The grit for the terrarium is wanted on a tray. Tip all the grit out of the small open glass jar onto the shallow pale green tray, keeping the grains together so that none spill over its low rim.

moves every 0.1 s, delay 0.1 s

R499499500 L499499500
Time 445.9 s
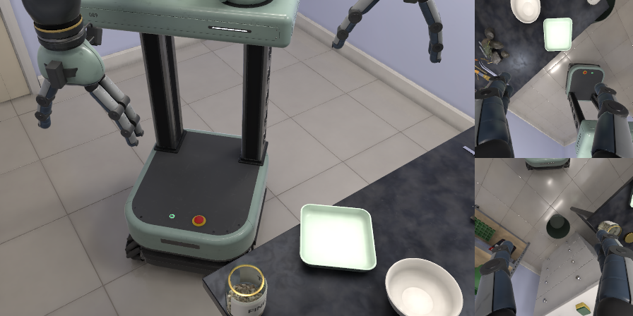C544 R446614378500600500598500481126t500425646i512574647m488574647e442559403 L562593405500600500402500519126t500575645i512426647m488426647e552543426

L498503498499500500500
L495509496498501501500
L491519492496502502500
L486528487493503504500
L482538482491504505500
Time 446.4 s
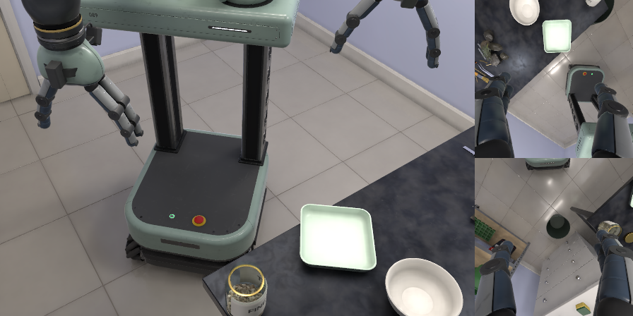C544 R446614378500600500598500481126t500425646i512574647m488574647e442559402 L560597403499600497402499521126t500575645i512426647m488426647e551547426

L478546478489505506500
L475552476487505506500
L474555474485505507500
L473556473484506508500
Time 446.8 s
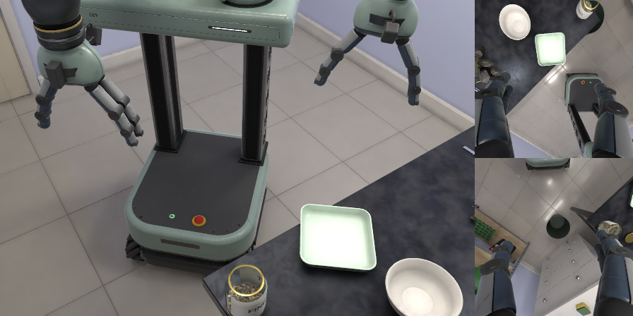C544 R446614378500600500598500481126t500425646i512574647m488574647e442559402 L554610397493599488403497525126t500575645i512426647m488426647e549557426

L473557473484506508500
L473557472483507508500
L472557472483507509500
L472556472482507509500
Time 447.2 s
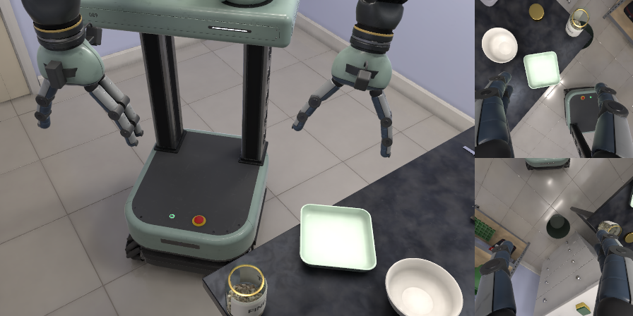C544 R446614378500600500598500481126t500425646i512574647m488574647e442559402 L546628388484595472406494533126t500575645i512426647m488426647e546575428

L472556472481507510500
L472555471480507510500
L472553471479508510500
L473551472478508510500
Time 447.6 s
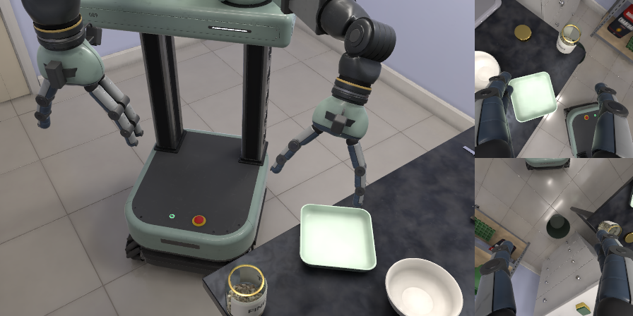C544 R446614378500600500598500481126t500425646i512574647m488574647e442559402 L535648376470583454410491543126t500575645i512426647m488426647e545599428

L475547473478508510500
L477544475478508511500
L479539476479508511500
L480536477479508511500
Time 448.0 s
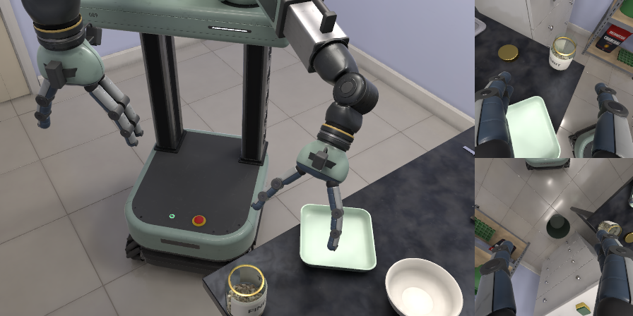C544 R446614378500600500598500481126t500425646i512574647m488574647e442559402 L528662368458569441415493552126t500575645i512426647m488426647e545615427

L481531478479508510500
L483526481480508510500
L486520484482507509500
L489514488486505507500
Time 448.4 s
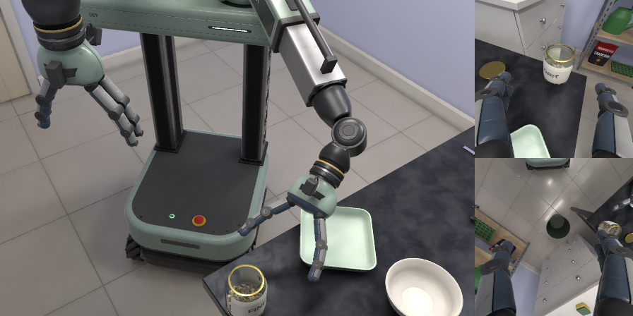C544 R446614378500600500598500481126t500425646i512574647m488574647e442559402 L521673360444546432422497562126t500575645i512426647m488426647e547637423

L492509491489504505500
L495505494
L497502497496502502500
hold
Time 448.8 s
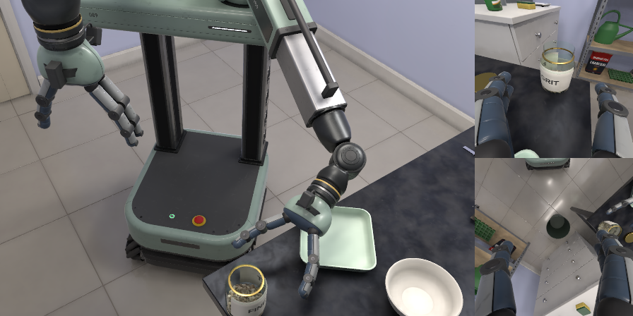C544 R446614378500600500598500481126t500425646i512574647m488574647e442559402 L518676357439535429424500566126t500575645i512426647m488426647e547644421

hold
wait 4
L499498501
hold
hold
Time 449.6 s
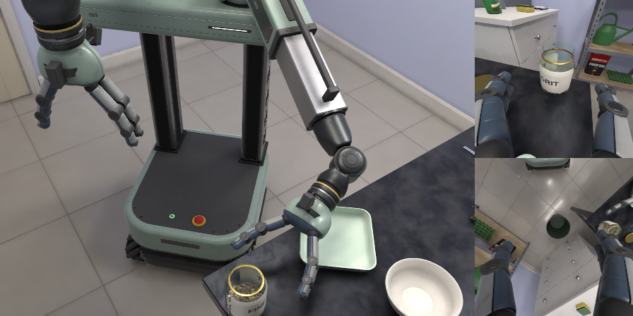C544 R446614378500600500598500481126t500425646i512574647m488574647e442559402 L518676357438534429425500566126t500575645i512426647m488426647e548645421

hold
L499499499
L496501496
L491503491
L485506485
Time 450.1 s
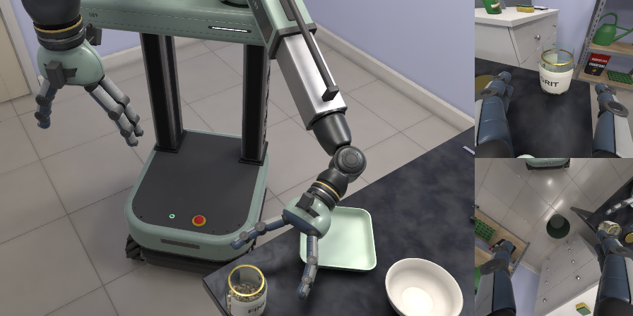C544 R446614378500600500598500481126t500425646i512574647m488574647e442559402 L518676357438534429425500566126t500575645i512426647m488426647e547644421

L480508481501499500500t500495500i500506500m500506500
L479509480t500488500i500512500m500512500
L480508481t500488500i500512500m500512500
L484506485t500490500i500511500m500511500
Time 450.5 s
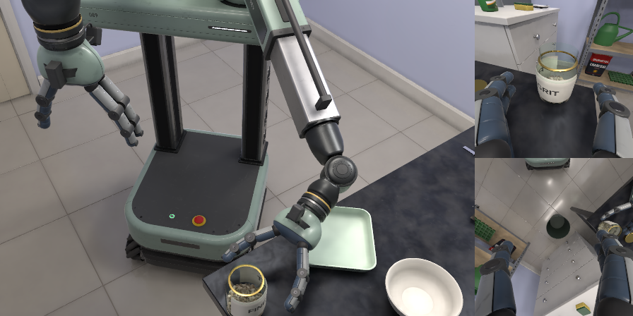C544 R446614378500600500598500481126t500425646i512574647m488574647e442559402 L512679350438535429425500566115t500567646i512435647m488435647e542647414

L488504489t500493500i500504500m500504500
R500499501 L492502494t500495500i500504500m500504500
Lt500503500
Lt500491502i500512501m500512501
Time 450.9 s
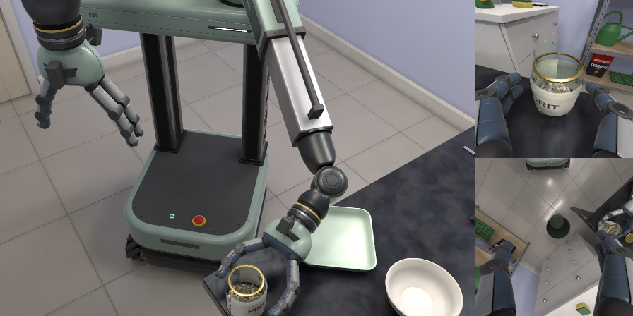C544 R446614378500600500598500481126t500425646i512574647m488574647e442559402 L508680347438535429424499566100t500559646i512441647m488441647e540648412

Lt500498500i500502500m500502500
L500499500t500490500i500507500m500507500
Lt500502498i500496499m500496499
hold
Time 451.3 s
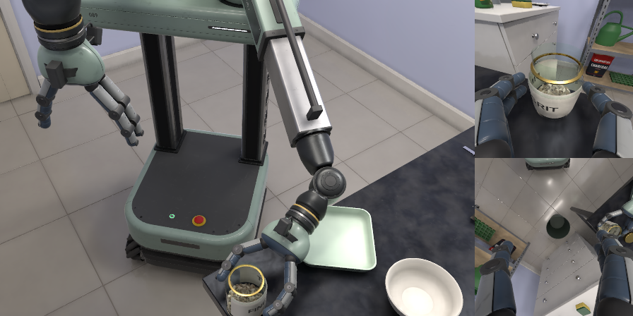C544 R446614378500600500598500481126t500425646i512574647m488574647e442559403 L508681347438535429424499565088t500553647i512448647m488448647e539649412

hold
hold
L501499500
hold
hold
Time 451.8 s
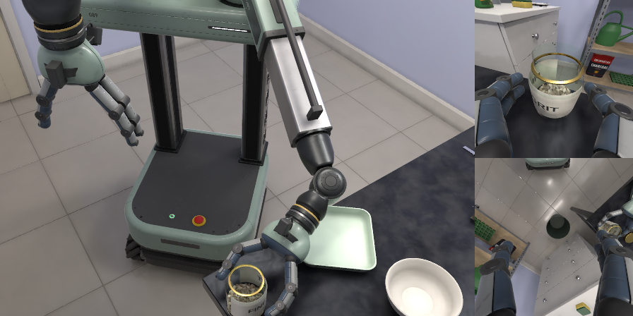C544 R446614378500600500598500481126t500425646i512574647m488574647e442559403 L508681347438535429424500565095t500557645i512444646m488444646e539649412

Lt500486500i500512500m500512500
hold
Lt500488500i500512500m500512500
Li500512500m500512500
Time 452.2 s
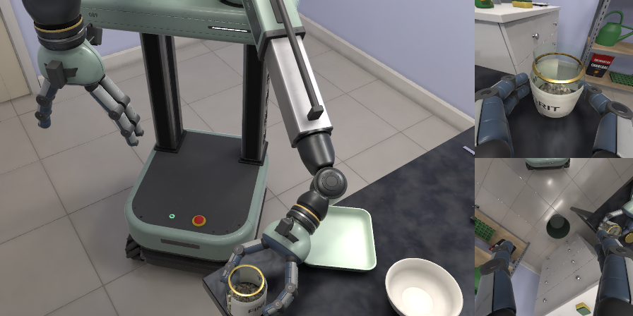C544 R446614378500600500598500481126t500425646i512574647m488574647e442559403 L508681346438535429424500565072t500545645i512455646m488455646e539649412

Lt500510500i500512500m500512500
Lt500508500i500507500m500507500
Lt500495500i500503500
Lt500480499i500509498m500510498
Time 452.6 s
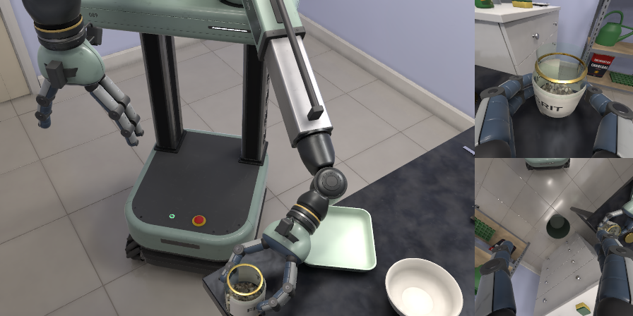C544 R446614378500600500598500481126t500425646i512574647m488574647e442559403 L508681346438535429424500565070t500551646i512464647m488464647e539649412

Lt500468495i500520496m500521496
Lt500472495i500521495m500523495
Lt500472495i500523495m500525495
Lt500473495m500525494
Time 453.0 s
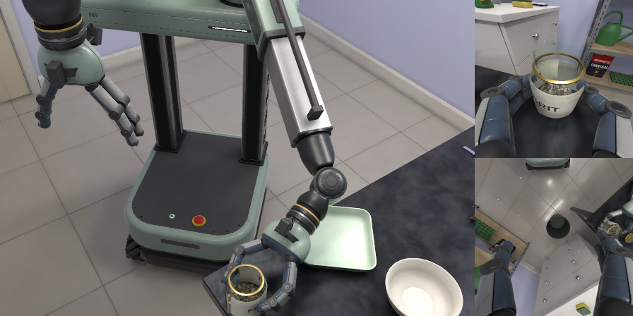C544 R446614378500600500598500481126t500425646i512574647m488574647e442559403 L508681347438535429424500565063t500544645i512464646m488463646e539649412

hold
hold
L499492500
L499486500
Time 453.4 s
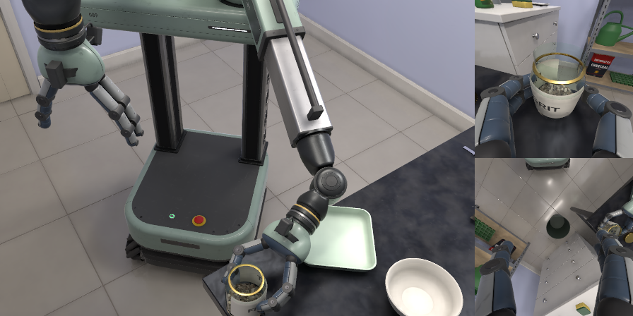C544 R446614378500600500598500481126t500425646i512574647m488574647e442559403 L508681346438535429424500565063t500545645i512465646m488464646e539649412

L499476500
L500471501
L500471501
L500476501
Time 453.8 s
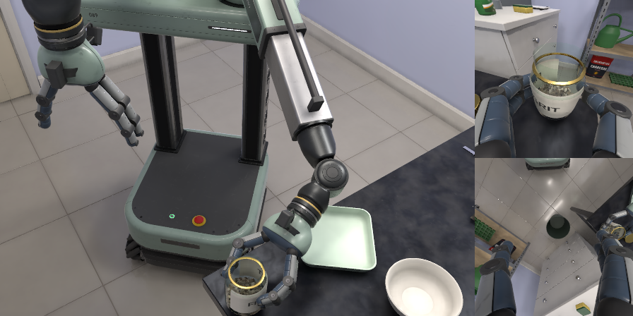C544 R446614378500600500598500481126t500425646i512574647m488574647e442559403 L508673346439535429424500565063t500544645i512465646m488464646e539642412

hold
L499491500
hold
hold
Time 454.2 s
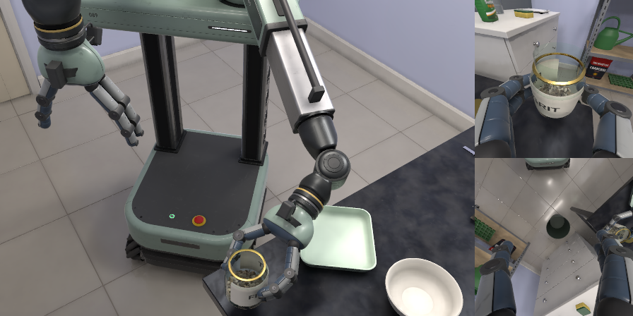C544 R446614378500600500598500481126t500425646i512574647m488574647e442559403 L508669346438535429424500565063t500544645i512465646m488464646e539639412

hold
L506497504500500499500
L514496509500501498500
L526494516501501496500
L535493521501502494500
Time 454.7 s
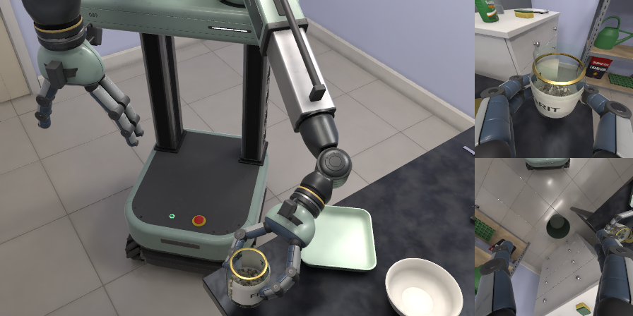C544 R446614378500600500598500481126t500425646i512574647m488574647e442559403 L510669348439536430425500566063t500544645i512465646m488464646e542638414

L546491527502502491500
L553490532503503488500
L558490535504503485500
L560491536505502483500
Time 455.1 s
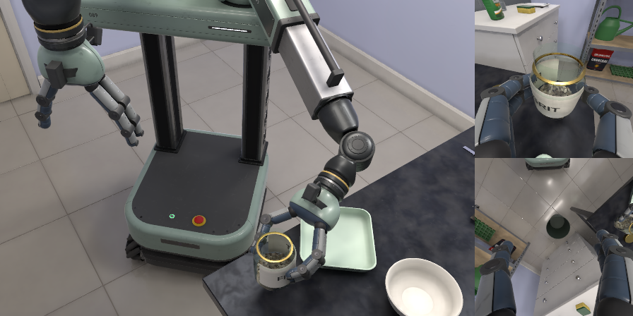C544 R446614378500600500598500481126t500425646i512574647m488574647e442559403 L525667357441543432427506568063t500545645i512465646m488464646e553631421

L561492536506502481500
L560494536506502479500
L556496534507502477500
L551497531507502476500
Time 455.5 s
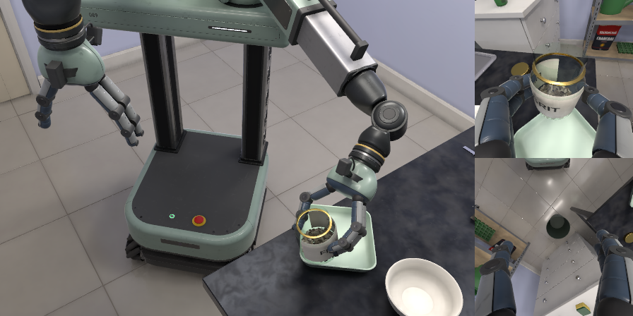C544 R446614378500600500598500481126t500425646i512574647m488574647e442559403 L544665368450559436431517570063t500545645i512465646m488464646e563622429

L545499527507502475500
L540500524507502475500
L535502521507501475500
L530502518507501475500
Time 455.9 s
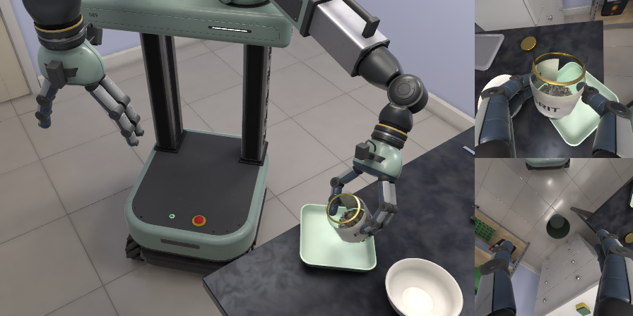C544 R446614378500600500598500481126t500425646i512574647m488574647e442559403 L559666378467575443438529573063t500545645i512465646m488464646e566614434

L525503516506501475500
L521504514506501475500
L517505511506500475500
L514506509506500474500
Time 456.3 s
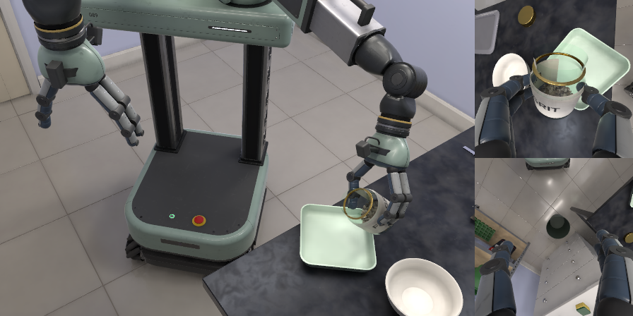C544 R446614378500600500598500481126t500425646i512574647m488574647e443559403 L567667383485584448447538576063t500545645i512465646m488464646e563612435

L510507507506500474500
L506507505506500475500
L501507503506500475500
L497506501506500476500
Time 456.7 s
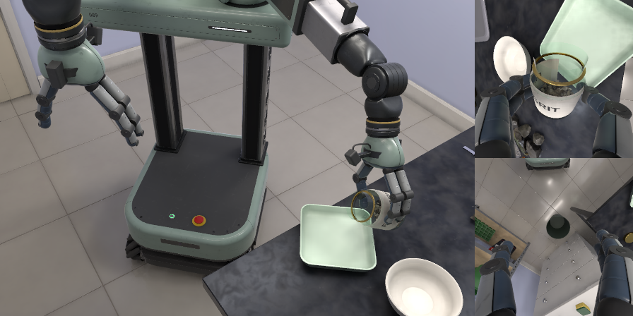C544 R446614378500600500598500481126t500425646i512574647m488574647e443559403 L572671385512589455460546579063t500545645i512465646m488464646e552612435

L495505499505500478500
L494504499504500480500
L495503499503500484500
L495502499502500488500
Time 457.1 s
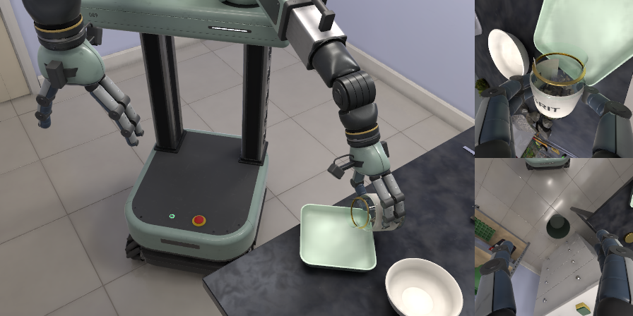C544 R446614378500600500598500481126t500425646i512574647m488574647e443559403 L572673385533586460471549582063t500545645i512465646m488464646e541615432

Lt500471494i500522495m500523495
hold
hold
hold
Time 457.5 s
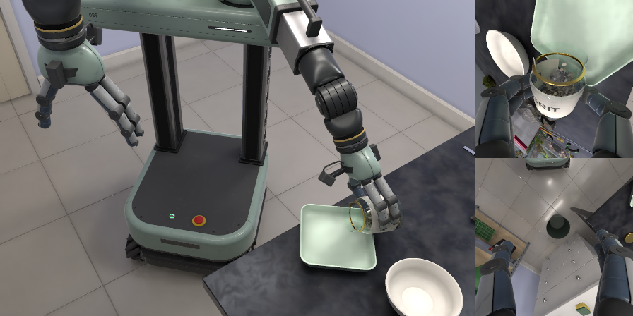C544 R446614378500600500598500481126t500425646i512574647m488574647e442559403 L571673385540583462475550583063t500544645i512465646m488464646e539617432

hold
hold
hold
hold
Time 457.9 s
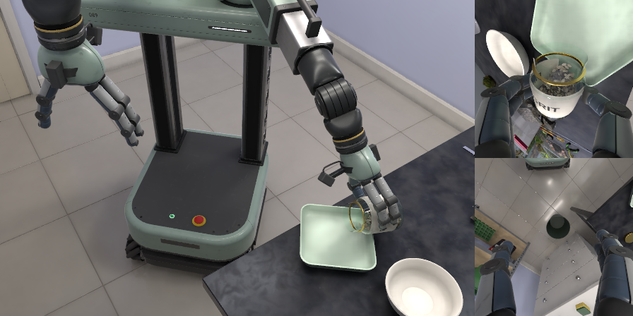C544 R446614378500600500598500481126t500425646i512574647m488574647e442559403 L571673385540583462475550583063t500544645i512465646m488464646e538617432

hold
hold
L499499500501500497500
L498500500502500494500
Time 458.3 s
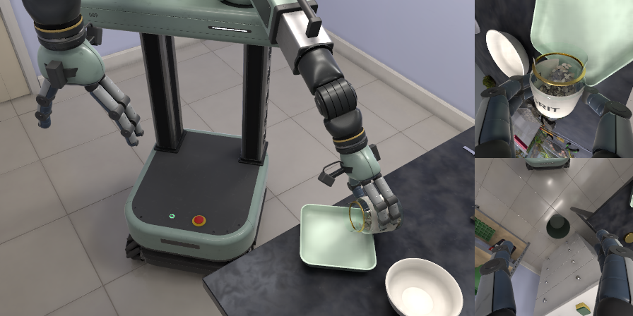C544 R446614378500600500598500481126t500425646i512574647m488574647e442559403 L571673385540583462475550583063t500544645i512465646m488464646e538617432

L496500500503500489500
L494499500504500486500
L492497499504499483500
L491496499504499481500
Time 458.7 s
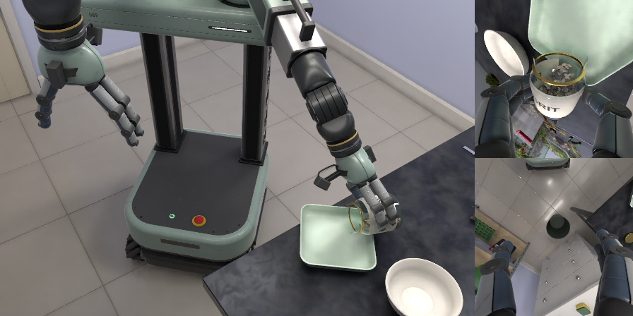C544 R446614378500600500598500481126t500425646i512574647m488574647e442559403 L570674385549580465481549585063t500544645i512465646m488464646e532619430

L491495498504499481500
L491494498504500482500
L492494498504500484500
L492495498503500485500
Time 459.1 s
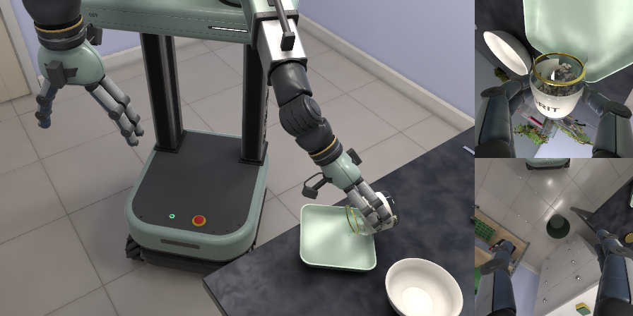C544 R446614378500600500598500481126t500425646i512574647m488574647e443559403 L568672385565570469490548587063t500544645i512465646m488464646e523623427

L493495499503500486500
L493496499503500487500
L494496499503500488500
L495496499503500488500
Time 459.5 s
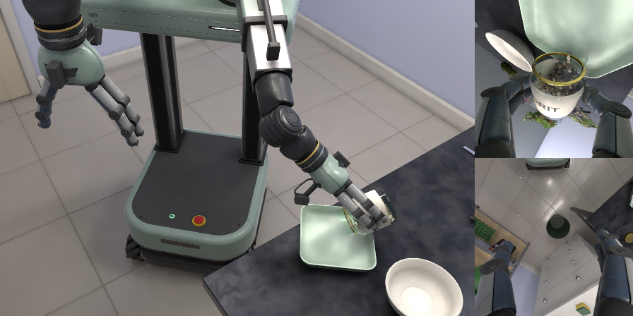C544 R446614378500600500598500481126t500425646i512574647m488574647e442559403 L566671384573561471497546589063t500544645i512465646m488464646e518626426

L495495499502500488500
L495495500502500488500
L496495500503500489500
L496495500503500489500
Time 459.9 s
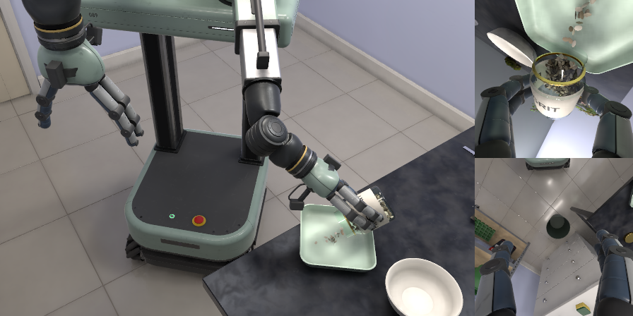C544 R446614378500600500598500481126t500425646i512574647m488574647e442559403 L565670384581552473503544590063t500544645i512465646m488464646e514630424

L496495499503500489500
L496495499502500488500
L496495499502500488500
L495495499502500488500
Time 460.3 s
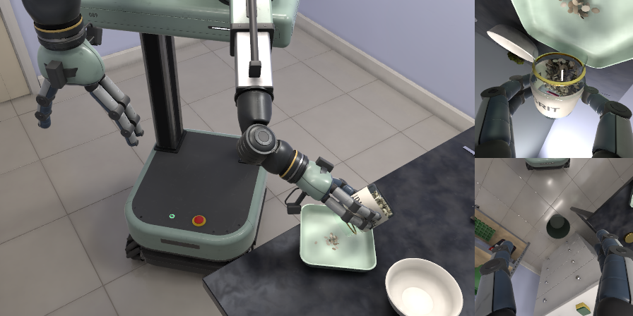C544 R446614378500600500598500481126t500425646i512574647m488574647e442559403 L564669384587543474508540591063t500544645i512465646m488464646e510633423

L496494500503500488500
L496494500503500488500
L496494500503500488500
L495495499503500488500
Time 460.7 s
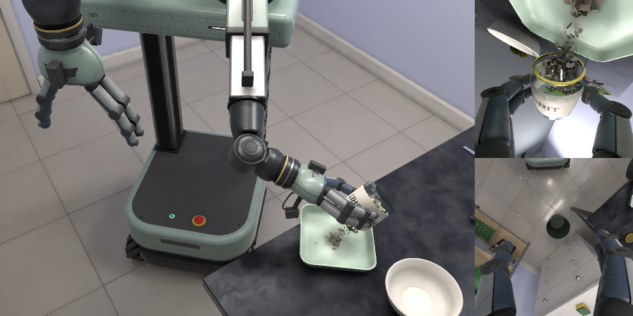C544 R446614378500600500598500481126t500425646i512574647m488574647e442559403 L563667383592532475513536593063t500544645i512465646m488463646e507638422

L495495499502500489500
L496495499502500489500
L496495500502500489500
L495494499503500488500
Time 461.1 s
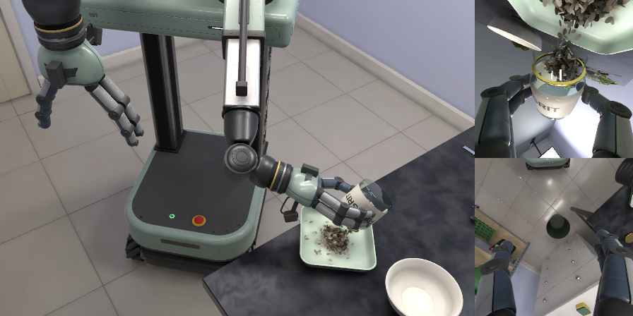C544 R446614378500600500598500481126t500425646i512574647m488574647e442559403 L562665383595519476517531594063t500544645i512465646m488463646e504643420

L493494499503500487500
L492494498503500487500
L492495499503500487500
L492495499503500487500
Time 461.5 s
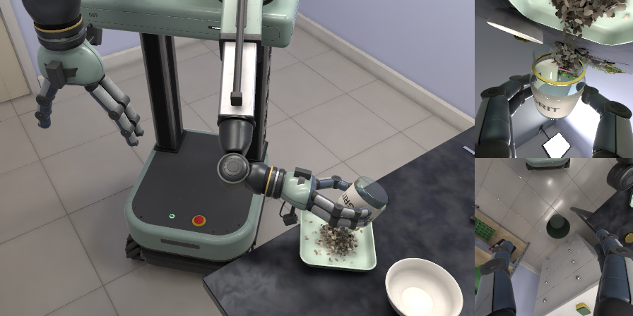C544 R446614378500600500598500481126t500425646i512574647m488574647e442559403 L560664382597509476521525594063t500544645i512465646m488463646e502647419

L492494499503500488500
L493494499502500490500
hold
L498497500
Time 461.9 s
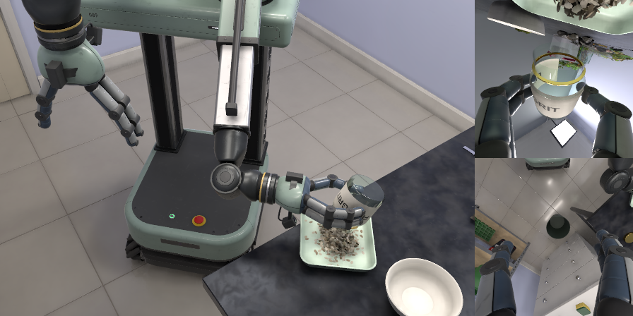C544 R446614378500600500598500481126t500425646i512574647m488574647e442559403 L557662382597495476524519595063t500544645i512465646m488463646e499653418

hold
hold
hold
hold
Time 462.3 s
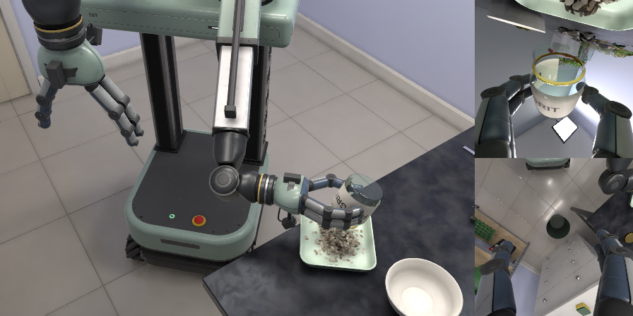C544 R446614378500600500598500481126t500425646i512574647m488574647e442559403 L557662382597494476524518595063t500544645i512465646m488463646e499653418

L500497500499500502500
L499496500499500506500
L499495500498500510500
L498494499497500514500
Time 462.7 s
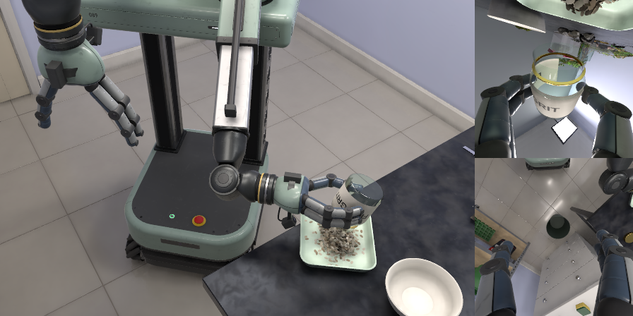C544 R446614378500600500598500481126t500425646i512574647m488574647e442559403 L557661382597496476524519595063t500544645i512465646m488463646e499652418

L497493498496500518500
L495492497495500521500
L493492496494500523500
L491493494494501524500
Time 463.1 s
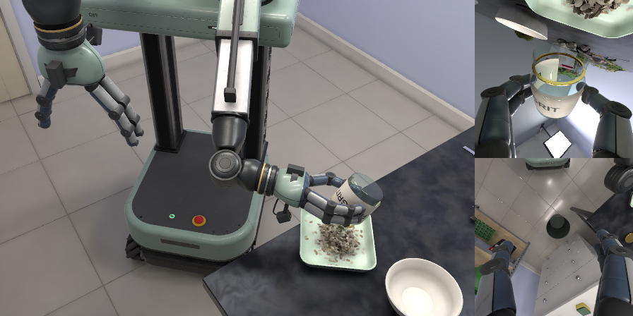C544 R446614378500600500598500481126t500425646i512574647m488574647e442559403 L556660381596512476520527594063t500544645i512465646m488463646e499642419

L489493493494501524500
L488494492494501524500
L486495491494501524500
L485495490494500525500
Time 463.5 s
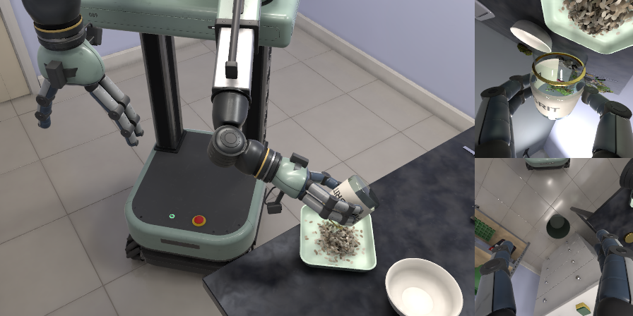C544 R446614378500600500598500481126t500425646i512574647m488574647e442559403 L553659379590535474512538592063t500544645i512465646m488463646e500629419

L484496489493500525500
L483496488493501525500
L482497487493501524500
L481498487493501524500
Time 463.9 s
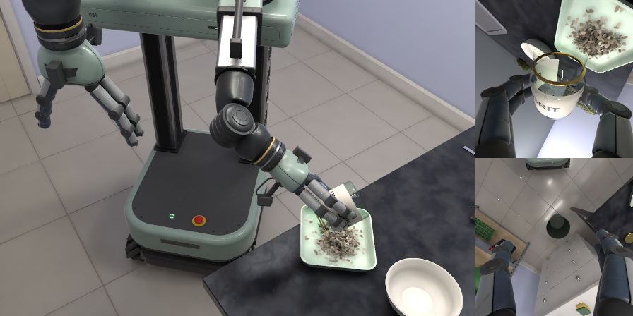C544 R446614378500600500598500481126t500425646i512574647m488574647e442559403 L547659375575558470499547588063t500544645i512465646m488463646e503616418

L480499486493500524500
L480499486493500524500
L479500485493500524500
L479500485493501524500
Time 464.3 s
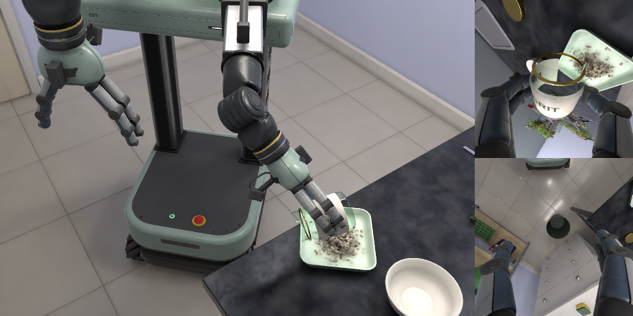C544 R446614378500600500598500481126t500425646i512574647m488574647e442559403 L541659370558573464486552584063t500544645i512465646m488463646e506610417

L479501485493500525500
L478502485493500525500
L478502485493500524500
L479503485493500524500
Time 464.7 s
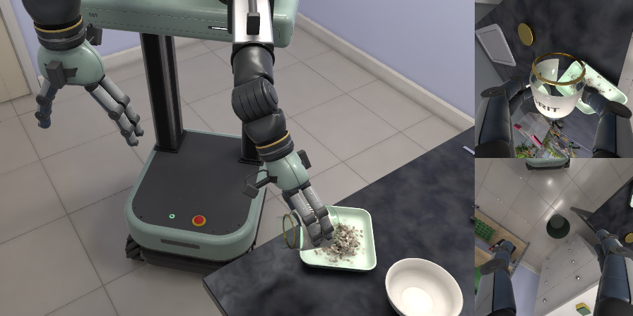C544 R446614378500600500598500481126t500425646i512574647m488574647e442559403 L534660365537583458472553580063t500544645i512465646m488463646e511606415

L479503484493500524500
L479504485493500525500
L479504485493500525500
L479504486493500525500
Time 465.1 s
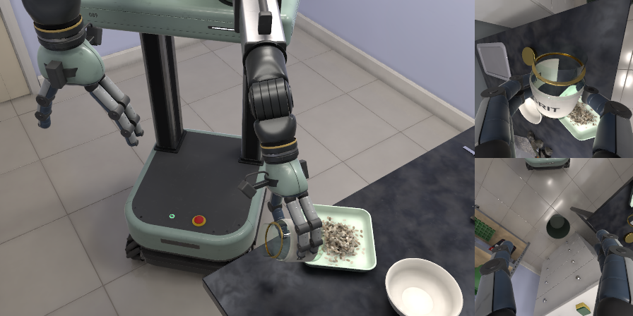C544 R446614378500600500598500481126t500425646i512574647m488574647e442559403 L526662360514586451458550576063t500544645i512465646m488463646e516607414

L481505486493500524500
L481505486493499524500
L482506487493499524500
L483506488493499524500
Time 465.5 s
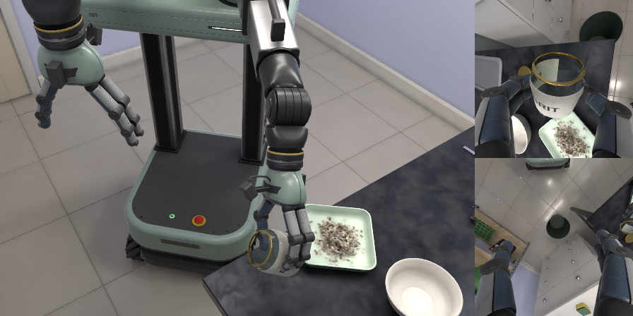C544 R446614378500600500598500481126t500425646i512574647m488574647e442559403 L520664355494584445447544572063t500544645i512465646m488463646e521609413

L484506489494499525500
L486507490494499525500
L487506490494500525500
L488507491493500524500
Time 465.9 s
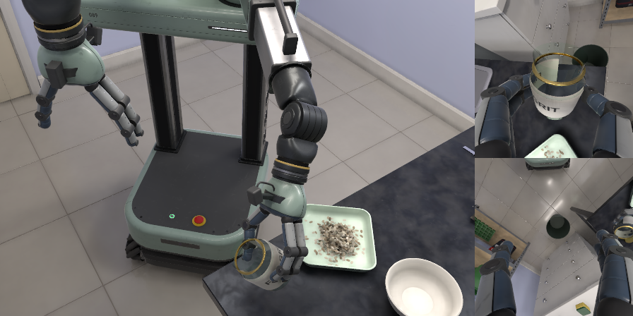C544 R446614378500600500598500481126t500425646i512574647m488574647e442559403 L514666351473575439435533569063t500544645i512465646m488463646e526615412

L489507492493499524500
L490508493494499525500
L492510494494499525500
L494513495494500524500
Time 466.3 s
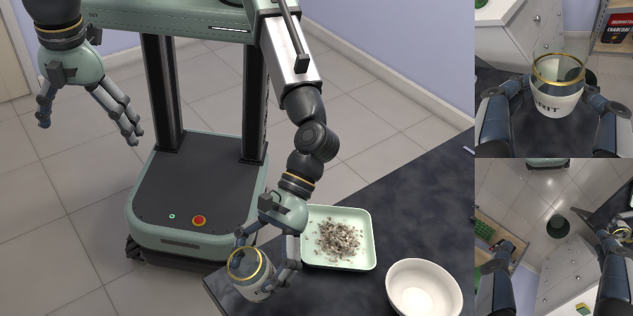C544 R446614378500600500598500481126t500425646i512574647m488574647e442559403 L510669348454559434427517566063t500544645i512465646m488463647e534628412

L496514497494500522500
L499514499495500520500
L499514499496500515500
L500514500498500510500
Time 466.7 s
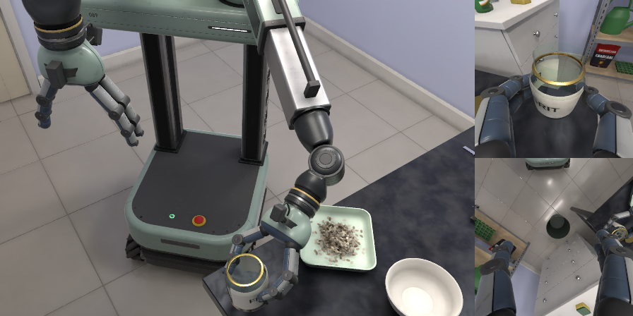C544 R446614378500600500598500481126t500425646i512574647m488574647e442559403 L508673347441542431425503566063t500544645i512465646m488463647e538640412

L500514500
L500512501
L499511501
L499509501
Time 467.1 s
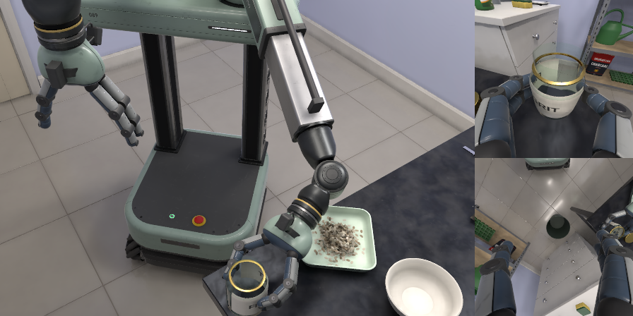C544 R446614378500600500598500481126t500425646i512574647m488574647e442559403 L509678346439537430425500566063t500544645i512465646m488463647e539645411

hold
hold
L500500500
hold
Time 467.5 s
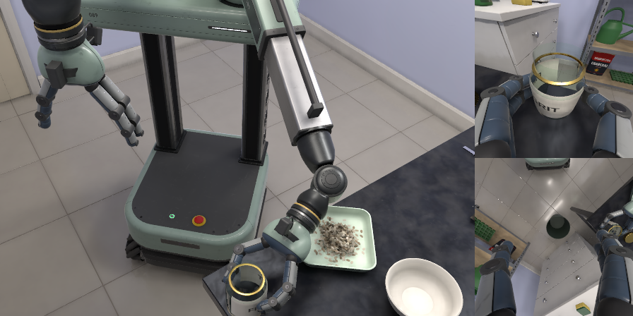C544 R446614378500600500598500481126t500425646i512574647m488574647e442559403 L508680346439537430425500566063t500544645i512465646m488463647e539647411

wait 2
Lt500485498i500512498m500512498
Lt500501500i500501500m500501500
Lt500502500i500498500m500498500
Lt500503500i500496500m500496500
Lt500508500i500487500m500488500
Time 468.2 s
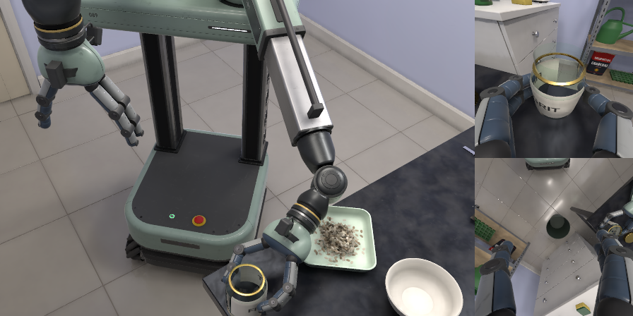C544 R446614378500600500598500481126t500425646i512574647m488574647e442559403 L508680346439537430425500566068t500547645i512463647m488462647e539647411

Lt500508500i500486500m500488500
Lt500504500i500491500m500492500
Lt500498501
L501498503t500507500i500490500m500489500
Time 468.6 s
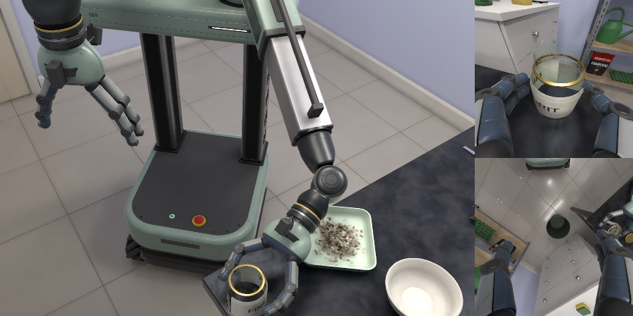C544 R446614378500600500598500481126t500425646i512574647m488574647e442559403 L508680346439537430425500566086t500554645i512451647m488451647e539647411

L504496506t500512500i500485500m500485500
L509492511t500512500
L514487516
L519480522
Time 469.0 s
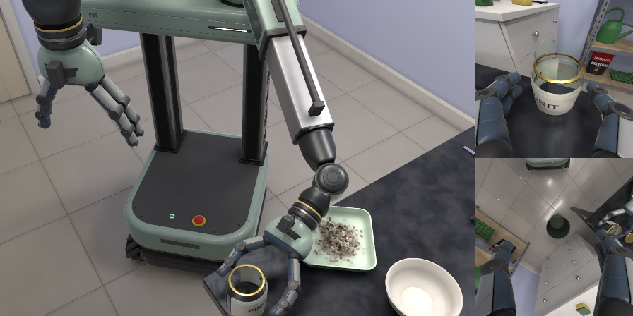C544 R446614378500600500598500481126t500425646i512574647m488574647e442559403 L510679348439537430425500566107t500563646i512438647m488438647e540646413

L523472526
L525463529
L526456530
L524453528
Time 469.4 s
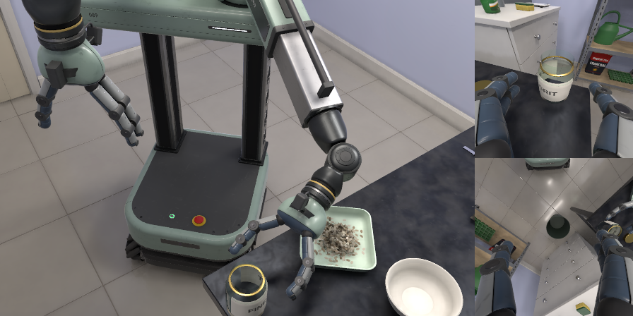C544 R446614378500600500598500481126t500425646i512574647m488574647e442559403 L517670357439537430424500565112t500565646i512436647m488436647e547636423

L521454524
L516460518
L511469513
L507479508
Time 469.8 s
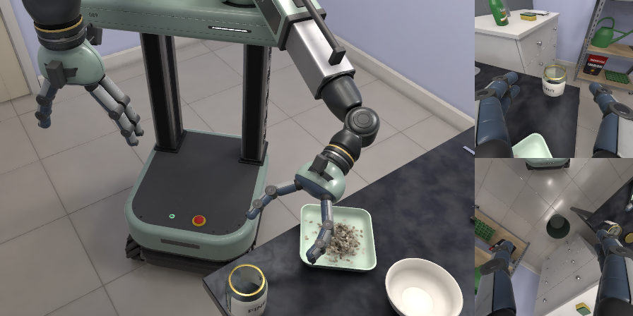C544 R446614379500600500598500481126t500425646i512574647m488574647e442559403 L523658364439537430424500565112t500565646i512436647m488436647e550627428

hold
hold
L500498501
hold
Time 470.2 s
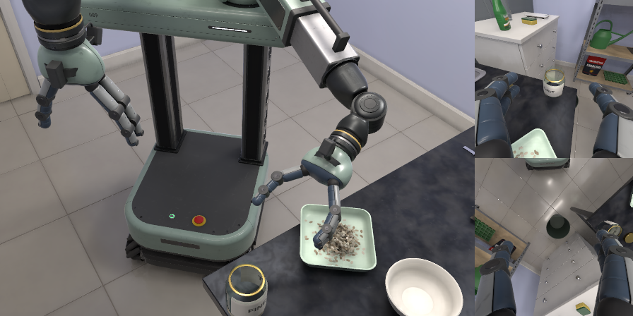C544 R446614378500600500598500481126t500425646i512574647m488574647e442559403 L525653366439537430425500566112t500565646i512436647m488436647e552623430

hold
hold
hold
hold
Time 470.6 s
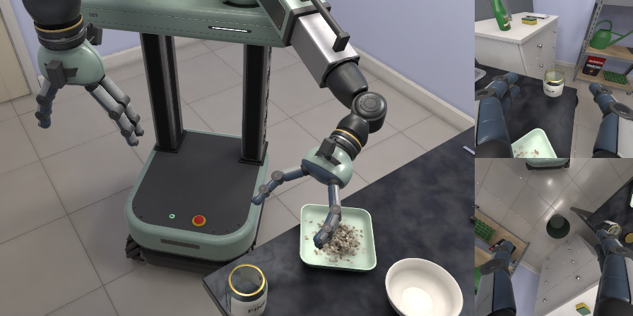C544 R446614378500600500598500481126t500425646i512574647m488574647e442559403 L525653366439537430425500566112t500565646i512436647m488436647e552623430

hold
hold
hold
hold
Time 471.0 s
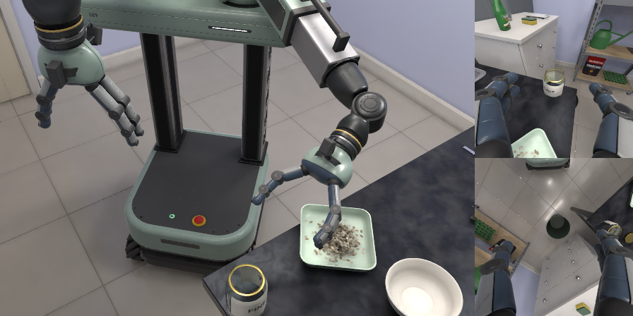C544 R446614378500600500598500481126t500425646i512574647m488574647e442559403 L525653366439537430425500566112t500565646i512436647m488436647e552623430

done
